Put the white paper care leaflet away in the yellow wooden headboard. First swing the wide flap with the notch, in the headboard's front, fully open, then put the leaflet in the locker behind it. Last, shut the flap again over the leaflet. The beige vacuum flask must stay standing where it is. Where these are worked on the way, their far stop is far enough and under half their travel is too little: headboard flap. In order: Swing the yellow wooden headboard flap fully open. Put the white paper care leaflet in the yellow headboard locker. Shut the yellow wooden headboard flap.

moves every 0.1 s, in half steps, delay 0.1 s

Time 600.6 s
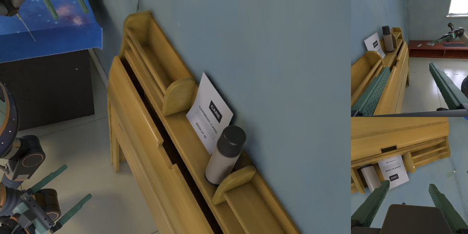C552 R459694340557518580432457559080e368721312 L439660457553526419417495444080e365701517

hold
R503502501499500498500 L502506499
R506502503497498495500 L506514499504500500497
R514506509494496489500 L515532499510502502500
R522510516490494485496 L524550499514504501496
R528514519487492480500 L533568498519504501500
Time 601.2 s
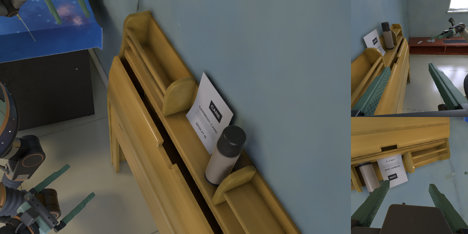C552 R462695341557518581428463559076e370722312 L442665457552530420416497445074e366701516

R532514522484492474500 L538582500522504504497
R535516522484492470500 L543592500525504505500
R535516522482490471497 L543592500526504502496
R532516522482490471500 L542590498526504502500
R532516522483490473500 L543590500527504504497
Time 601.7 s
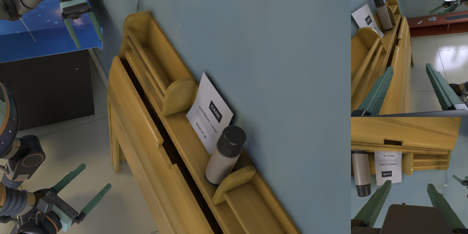C552 R471700348553516583416494554073e381727314 L454690456547550427414508450066e370703513

R532516522483490473500 L543592500527504504500
R531516520483490473497 L541590501526504502500
R529514521482490471500 L541588496523504501500
R531514520482492471500 L541580492520502503497
R531516520482492471500 L535568486514500501500
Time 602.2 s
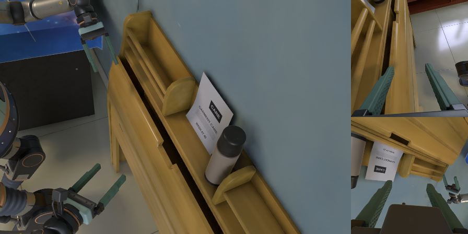C552 R479704354549515586414522546070e388729315 L464712455543566438412515455060e376704509

R531516520483490473497 L529556478509500500500e519518472
R529514521483490473500 L522540477504500500500
R529516521482490471500 L516526483
R528516519482490471500 L507512492
R530514518483490473496 L502504495
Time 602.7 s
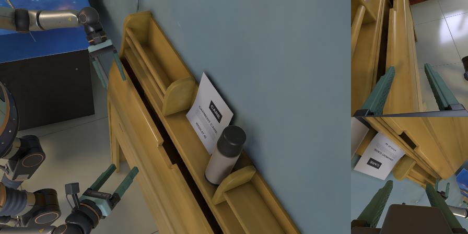C552 R487708359545516588420552531067e397730317 L471724451542570442412517457060e381707503

R531514520485492472500
R532516522484492470500
R532518522482490471500
R531516520482490474497
R531516520483490473500
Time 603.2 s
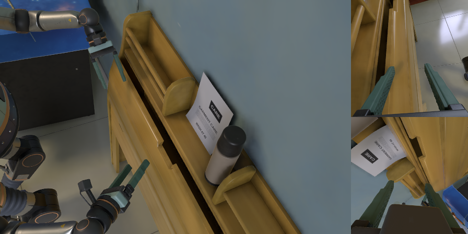C552 R496713365541518589436575515060e405730319 L471724450542570442412518457060e381708503

R534516521482490471500
R534518521482492471500e533500514
R534518521483492473496e532498517
R535520527483490473500
R538520530483490473500
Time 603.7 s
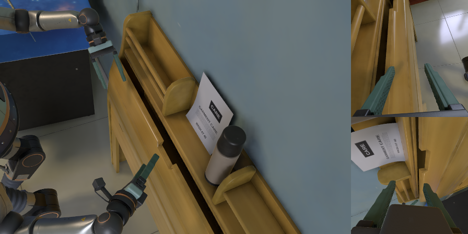C552 R505717371538522590458591496056e414729322 L471724450542570442412518457060e381708503

R538520537486494478500
R533518546493496486500
R523516544496498493500
R515510533
R508504519 L500500500
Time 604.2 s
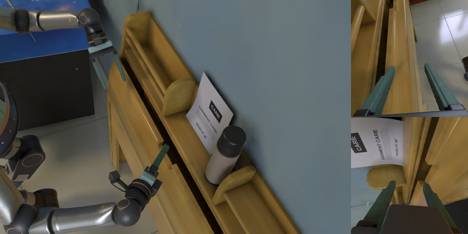C552 R513722382537524590472595486056e423728327 L471724450542570442412517457060e381708503

R503502505
hold
R500500500
hold
R501502506
R503504514
R507506521
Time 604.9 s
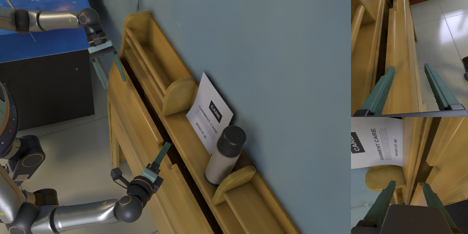C552 R514723384537524590472595486056e423728328 L471724450542570442412518457060e381708503

R508508528
R511510533
R513510534
R514508531e510504524
R512508527
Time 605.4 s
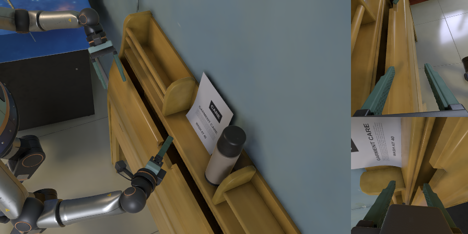C552 R516725392537524590472595486056e426728332 L471724450542570442412518457060e381708503

R509508525
R508506523
R509504522
R511506521
R508506519
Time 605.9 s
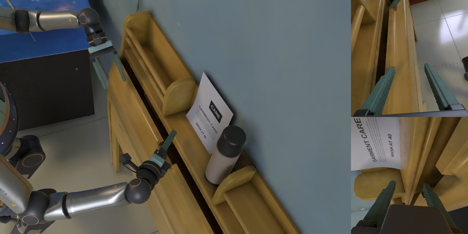C552 R520727399537524590472595486056e429729337 L471724450542570442412518457060e381708503

R507504517
R499504512499500503500
R490502503498500505500
R479502495497502506500
R474504489496500509500
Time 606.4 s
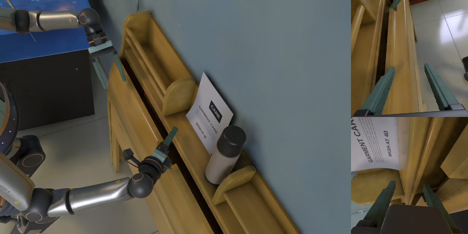C552 R519728402537526589470594485056e428729337 L471724450542570442412517457060e381708503

R464504487496498509500
R457506482496500509500e468510483
R457506482
R467504488
R479502495501498502500
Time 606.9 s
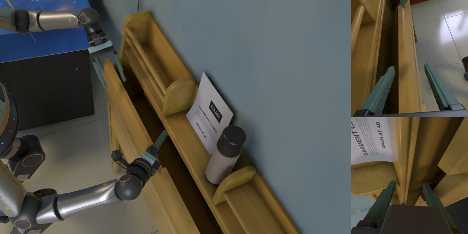C552 R510728398536531588464592482055e421731333 L471724450542570442412518457060e381708503

R491502500
hold
hold
L501510502497502499497
R499498503 L504524503495502498492
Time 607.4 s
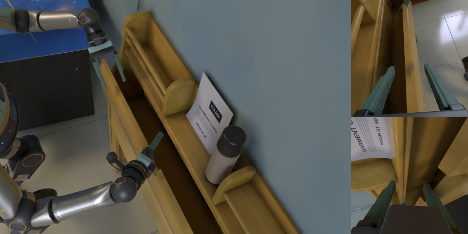C552 R508729397535531588464592482056e420731332 L471724450542570442412517457060e381708503

R502492499 L507540505491502496500
R504480495 L507548505490502494500
R508466489500502500500 L506544506491502496500
R509456486498502501497 L504530503494500497460
R513446491498504501500 L503514501496500497460
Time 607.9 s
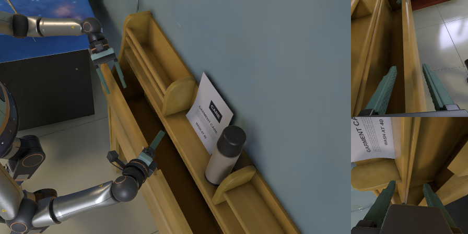C552 R509725396535531588463591482056e422730331 L473734451543564436411517457052e378712501

R520436494496508500495e533482498 L500504500497500499460
R526424502493512499500e544476502 L501498502500500500465
R532414506491516500496e555468501 L503498501
R533410507490516503500e561460504 L495500498
R533406507489518501495e567452507 L482502491
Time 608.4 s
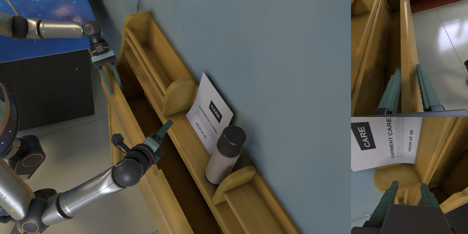C552 R516703395544537582461590480045e436721330 L472736451543562434411516457028e377713500

R532408506491518500500e566448510 L463508481
R535410506492516502497e565442516 L445514473502498495500
R541418510492516502500e564436523 L429524465502498492500
R549430515491514500500e556438529 L420532461506498486500
R552452518494510501500 L423538461511498478500
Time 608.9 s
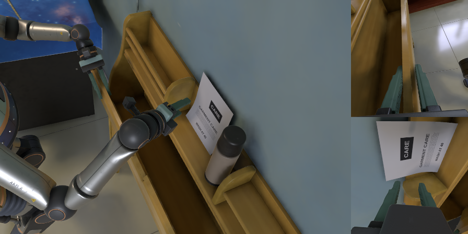C552 R526680398555545570456587478037e454705335 L458740444544562435412519457020e362719503

R552472522497508499500 L429540465514498470500
R552490522 L435544467514500470500
R551498523500502500500 L440546468514502470500
R537504519 L447548472514502470500
R524504512 L449550473514502470500
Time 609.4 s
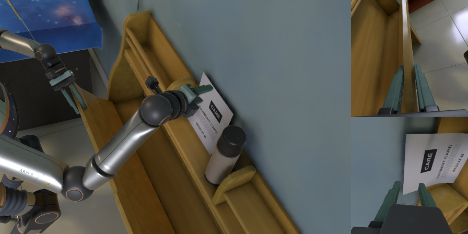C552 R540674404558547567455586478037e460696342 L440752436561555444421547461019e336724500

R514502504 L453554475515502469500
L456558476515500469500
L458562477515502472500e442508458
L461566478511502474500e453508457
L462574479507502483500e474506468
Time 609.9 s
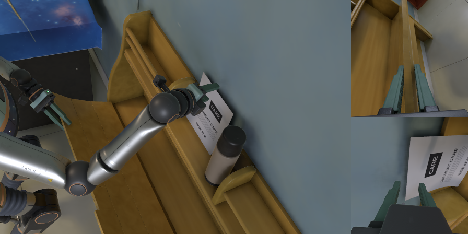C552 R543675405558547567455587478037e461696343 L428767430575544450437571469019e321726492

L465582480503500494500
L471580484
L477566487499500503500
L484548491
L490528494498502505514
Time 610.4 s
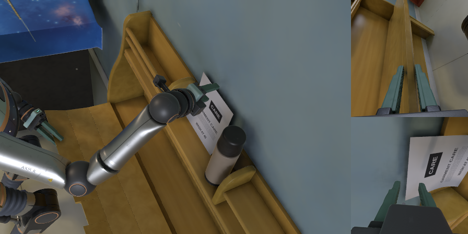C552 R543675405558547567455587478037e460696343 L420788426579538453445579473022e321728488

L493510495
L495502496
hold
L499502503501500502524
hold
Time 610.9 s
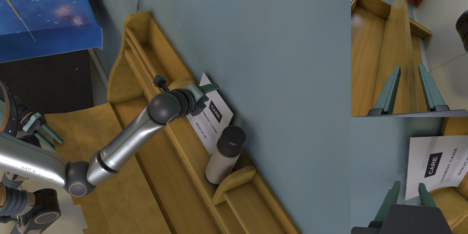C552 R543675405558547567455587478037e460696343 L419792425578539452444578473040e323728488

hold
hold
hold
hold
R503500501
R506502503
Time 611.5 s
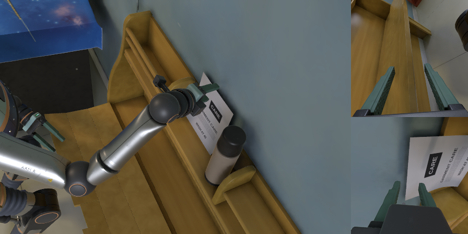C552 R543675405558547567455587478037e460696343 L419792425578540452443578473060e322728488

R507502505
R509500504
R509500504e502498512
R509502504
R509502504
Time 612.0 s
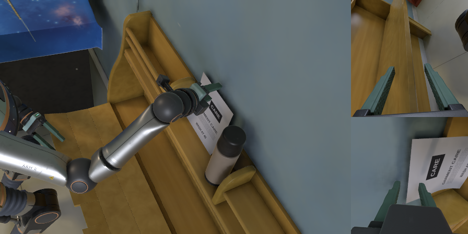C552 R545675406558547567455587478037e461695345 L419792425578540452443578473060e322728488

R509502504
R509502504
R500500500
hold
hold
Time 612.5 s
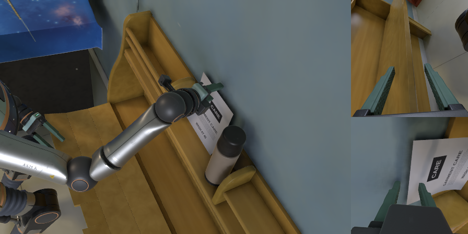C552 R546676406558547567455587478036e461694346 L419792425578540452443578473060e322728488

hold
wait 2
R500504500
R500510500
R500516500
R500518500
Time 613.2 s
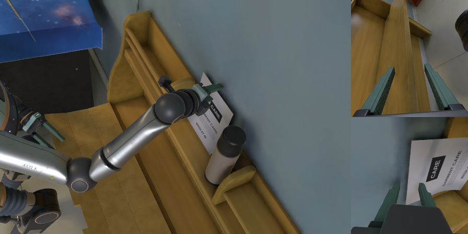C552 R546677406558547567455587478037e461695345 L419792425578540452443578473060e322728488

R500514500
R500510500
R500506500
R500504500
R497504499
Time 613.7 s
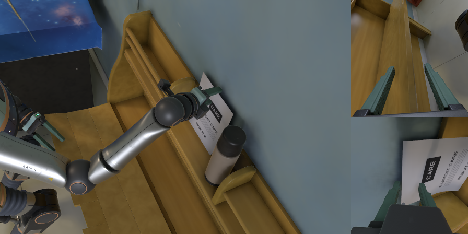C552 R546680406558547567455587478037e460697345 L419792425578540452443578473060e322728488

R496502497
R494500497
R494500497
R494502497
R491502496
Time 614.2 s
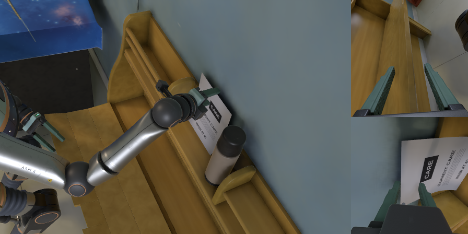C552 R544680405558547567455587478037e459698343 L419792425578540452443578473060e322728488

R491500496
R494500497
hold
hold
hold
R497500499497500504500
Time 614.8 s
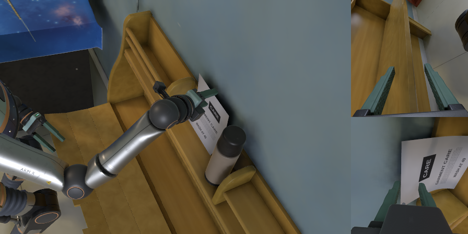C552 R543681405558547567455587478037e459699342 L419792425578540452443578473060e322728488

R497500499495500507500
R497500499492500511500
R496500497492500515500
R496498497491500518500
R496498497491500521500
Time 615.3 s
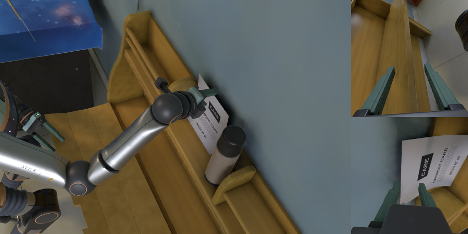C552 R542681404554555564448582474037e461695343 L419792425578540452443578473060e322728488

R495500498491500521500
R495500498491500521500
R497500499491500521500e512462523
R497500499490500519500
R499502498491500516500
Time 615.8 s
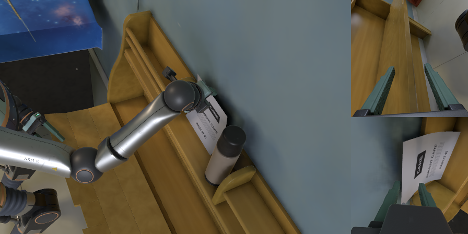C552 R541680404542569559434567468037e465684348 L419792425578540452443578473060e322728488

R500504500493502513500
R503508501496502509500
R504512503497500506500
R505514502
R505512502500500500463
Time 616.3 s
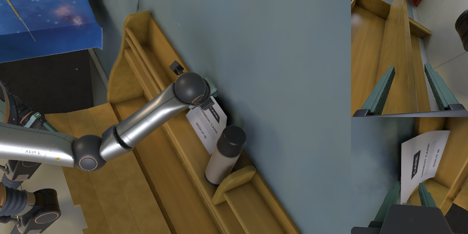C552 R541682404534577554426557464037e467678351 L419792425578540452443578473060e322728488

R504506503
R505500504
R506498503
R505496502
hold
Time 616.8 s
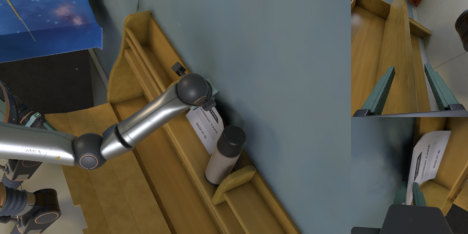C552 R543683405534577554426557464003e467677352 L419792425578540452443578473060e322728488

R501500502
hold
hold
hold
R494492497501500497500
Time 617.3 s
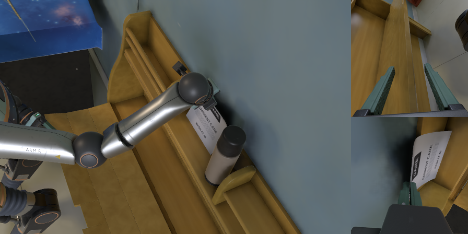C552 R543683405534577554426557464001e467676352 L419792425578540452443578473060e322728488

R482484491503500494500
R464478483507500487500
R444478475510500481500e480568454
R425492465509498479500e468582444
R414508457509498482500e457586437
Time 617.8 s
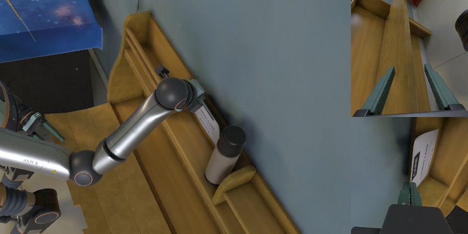C552 R533678401543569558434568468001e464686345 L419792425578540452443578473060e323728488

R410522455509498484500e445586434
R413534455508498485500e435582437
R425552461506500486500e423580444
R442572467505500488500e413580455
R463588477503498494500e412574470
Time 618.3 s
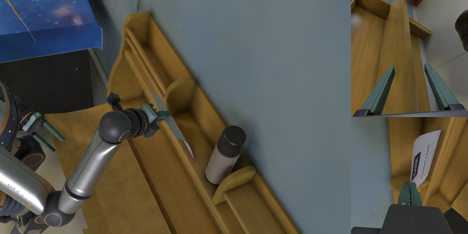C552 R511688389553557563445579473001e448709329 L419792425578540452443578473060e322728488

R479600486503498496500e415564484
R494604492e419554493
R498606492e425544499
R499608494e428538502
R500606496499502498500e434530503
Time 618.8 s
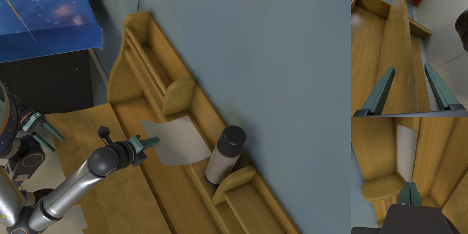C552 R507716385553555564448581474001e426726324 L419792425578540452443578473060e322728488

R506604499e446524508
R517600502501500497500e465518514
R533592512e489514522
R547576520501500497500e511508530
R560556527502502495500e532500535
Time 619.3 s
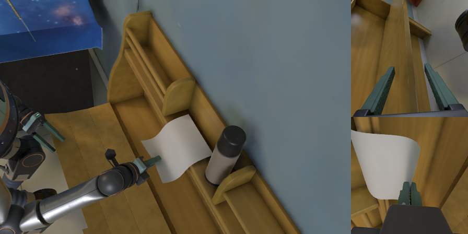C552 R512742387554553565449582475001e414732327 L419792425578540452443578473060e322728488

R568548530e543496538
R568542530503500496500e548492540
R560538527503500496500e543490538
R539538518
R523540508
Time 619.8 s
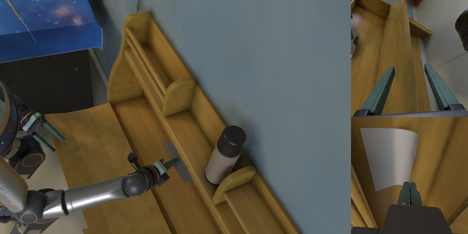C552 R529755395556550566452585477001e425730338 L419792425578540452443578473060e322728488

R505542502497500504500
R491540496497500506500
R476538488493502513500
R464536483491500518500
R458534481491500521500e487504489
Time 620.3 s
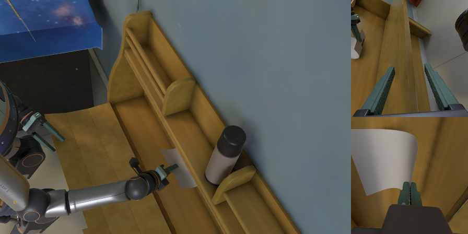C552 R527766394553557563446580474001e426730339 L419792425578540452443578473060e323728488

R457538479489500522500e488504490
R460540480489500522500e492502489
R460546480490500523500e494500489
R460550480490500523500e499500494
R463554481490500523500e501500497
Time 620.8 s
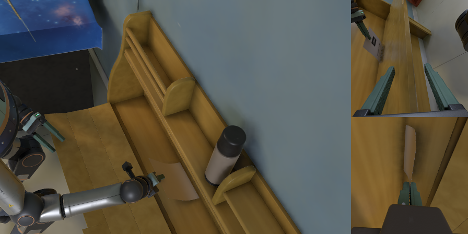C552 R515777388539572557431564467001e423731336 L419792425578540452443578473060e323728488

R472554485489500522500
R482550491490500519500
R491540496492500515500
R499528498494500510500
R500516500
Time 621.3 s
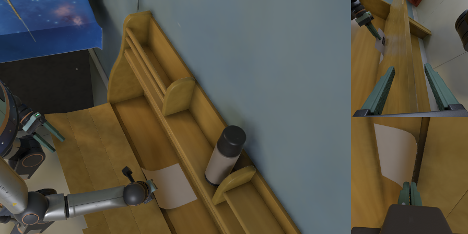C552 R509790385526582550421548462001e425730336 L419792425578540452443578473060e322728488

hold
hold
hold
R500500500500500500533
hold
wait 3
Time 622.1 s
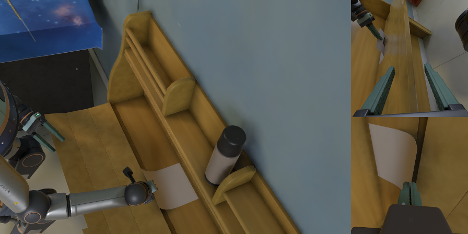C552 R509791385525583550421547461005e427730337 L419792425578540452443578473060e322728488

hold
hold
hold
hold
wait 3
R497496499
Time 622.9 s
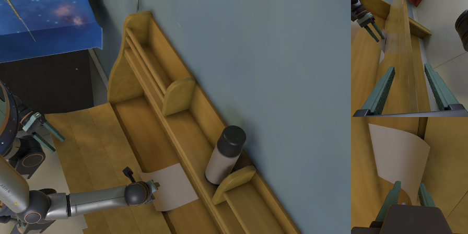C552 R509791385525583550421547461034e427730337 L419792425578540452443578473060e322728488

R491488496501500497500
R478476489503500494500
R467464484506500490500
R463452481506498490500e446510465
R464442483507498492500e451506467
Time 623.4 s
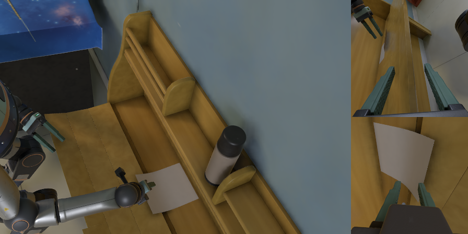C552 R504785383530580552424552463034e420731332 L419792425578540452443578473060e322728488

R469430485509498491500e461500464
R475414482510496493500e472492460
R481402481509494495504e488488464
R483400482508494498500e498486467
R489396479509494500509e508482468
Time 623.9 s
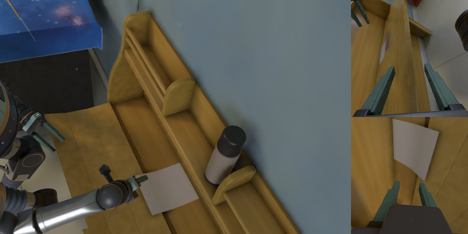C552 R497763377533574559428560465038e410730322 L419792425578540452443578473060e323728488

R495398478509494500500e519478472
R501398477506496499511e529476473
R506400477506496499500e535476477
R507396476507496501513e542472478
R505398475505494502500e544468481
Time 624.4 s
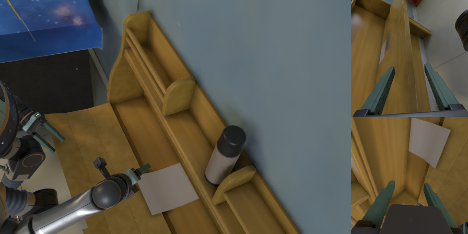C552 R497734371531570565430563466062e416725314 L419792425578540452443578473060e323728488

R506404477504496500511
R505416479504496500500
R505434484504496500500
R503458489
R502476495503500501500
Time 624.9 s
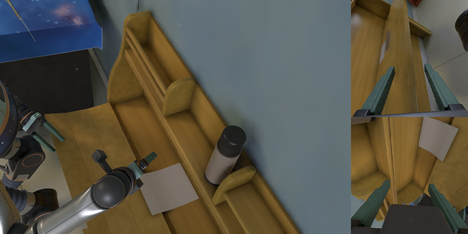C552 R498712365529567569431564466077e426716309 L419792425578540452443578473060e323728488

hold
hold
hold
hold
L509498504
L517494511
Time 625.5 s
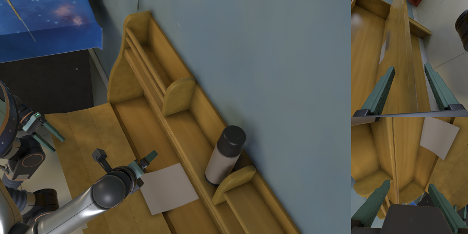C552 R498710365528567569431564466077e428714309 L419792425578540452443578473060e323728488

L521482514
L519466510
L517454507
L514444506
L523424510
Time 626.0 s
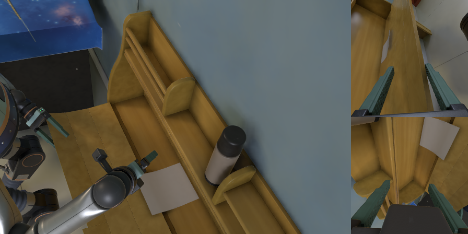C552 R498710365528567569431564466077e428715309 L422786427577542452442577474063e322728489

L530416514
L538410516
L544406520499498494507
L552404522500498491500
L559408525501498488500
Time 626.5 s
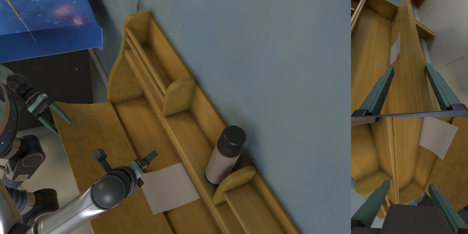C552 R498710365528566569431564466077e428714309 L428767430576543451440575474063e317727486

L565410529501496486500
L571416532504496482500
L577422534507496478500
L580428537508494477500
L584434539510494477500
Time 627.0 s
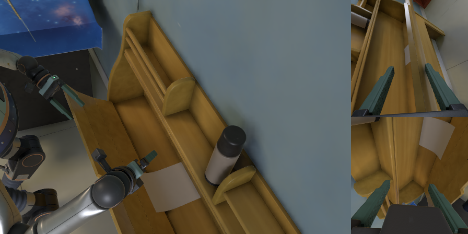C552 R498710365528566569431564466077e428714309 L442745437579538452446581476062e328729489

L585442541509496475500
L586452543508498477500
L586460543509498479500
L584470544511496478500
L581478543511496478510
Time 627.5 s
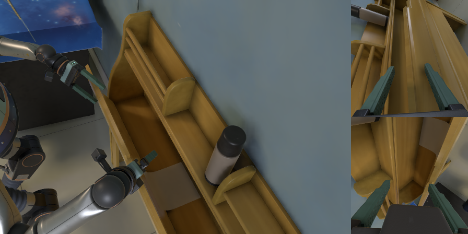C552 R498710365528566569431564466077e428715309 L460733446584528454460590481060e341728494

L570486538510496481500
L556494529509498486500
L547502525507498487490
L544502524507498487500
L543502522507498487500
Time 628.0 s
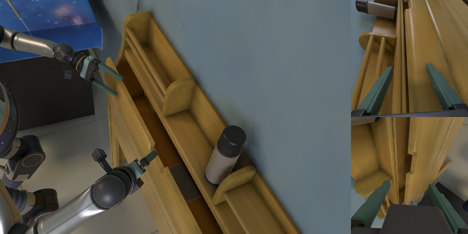C552 R498710365528567569431564466077e428715309 L476730453588518456474596487063e353724499

L542498519507500487500e543460534
L535498511506502490500e548444545
L526504516505498493500e542438546
L513506516
hold
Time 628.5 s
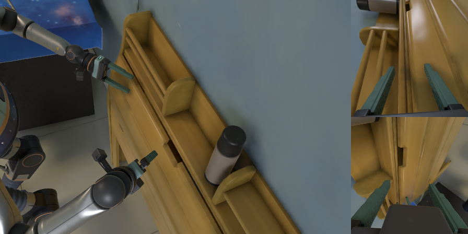C552 R498710365528567569431564466077e428714309 L485730458590512458483598492060e366710510

hold
L500500500
hold
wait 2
L504500500e512484510
L508502502501500497500e523466517
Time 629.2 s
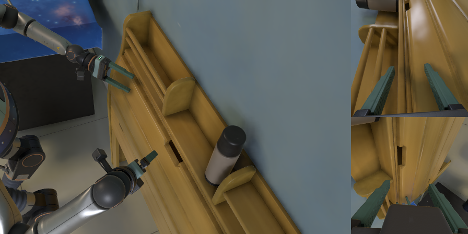C552 R498710365528567569431564466077e428715309 L485730458590512458483598492060e367708511

L508502507e521468514
L508502507502500499500
L509502504502500499500
L509502504501500497500
L509502504
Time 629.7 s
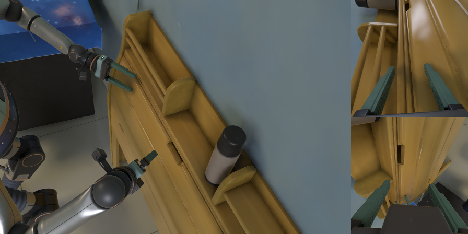C552 R498710365528567569431564466077e428715309 L487730459590511458485599493060e371702513

L509502504
L509502504502500499500
L512502505
L502502499500500500500
L502500499
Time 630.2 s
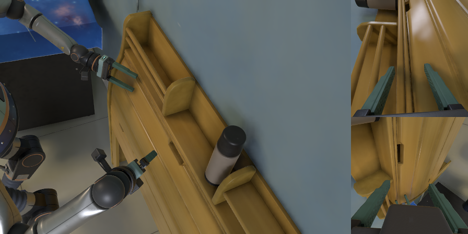C552 R498710365528566569431564466077e428715309 L488730459590511457485599493059e373701513

hold
hold
hold
hold
L493500499501498497500
L480500497501498497503
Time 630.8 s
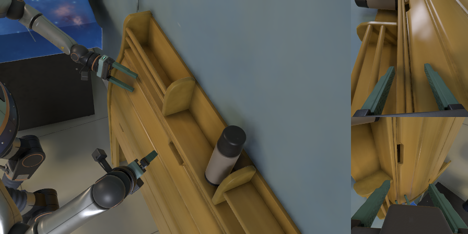C552 R498710365528567569431564466077e428715309 L488730459590511457485599494060e372702513

L460498492498500501500e454526504
L443490487497502504509e448510514
L439486487497502506500e463474529
L443482490494500510500
L446482492493498513507
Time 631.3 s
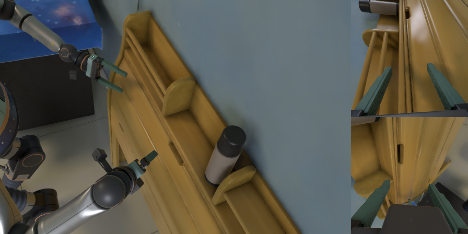C552 R498710365528567569431564466077e428714309 L477729457590512457483598492071e362703516

L442484492493500513500
L440482493493500513500
L450484495495500512500
L468490494495500507500
L484496495
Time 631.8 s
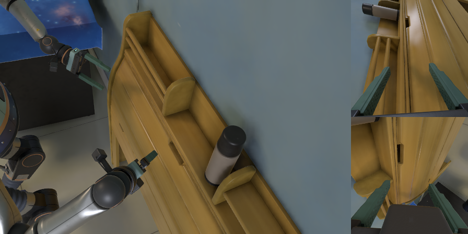C552 R498710365528566569431564466077e428714309 L462724456588520457472595486078e357688525

hold
hold
L501500502501500502500
hold
hold
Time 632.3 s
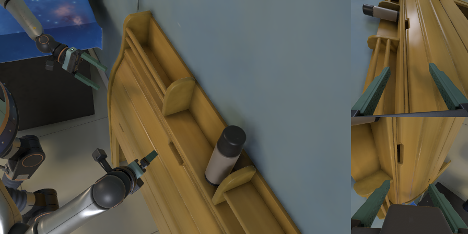C552 R498710365528567569431564466077e428714309 L460724455588521457470594485078e356687525

hold
hold
hold
hold
hold
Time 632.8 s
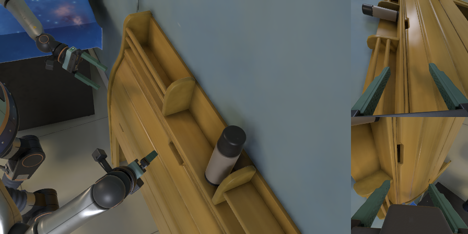C552 R498710365528567569431564466077e428714309 L460724455588521457470594485078e356687525

hold
hold
hold
hold
hold
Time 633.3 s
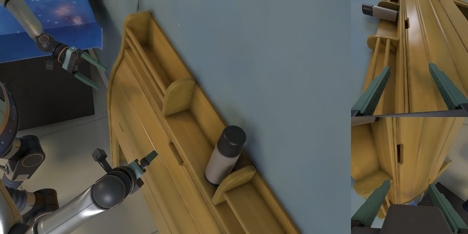C552 R498710365528567569431564466077e428714309 L460724455588521457470594485078e356687525

done
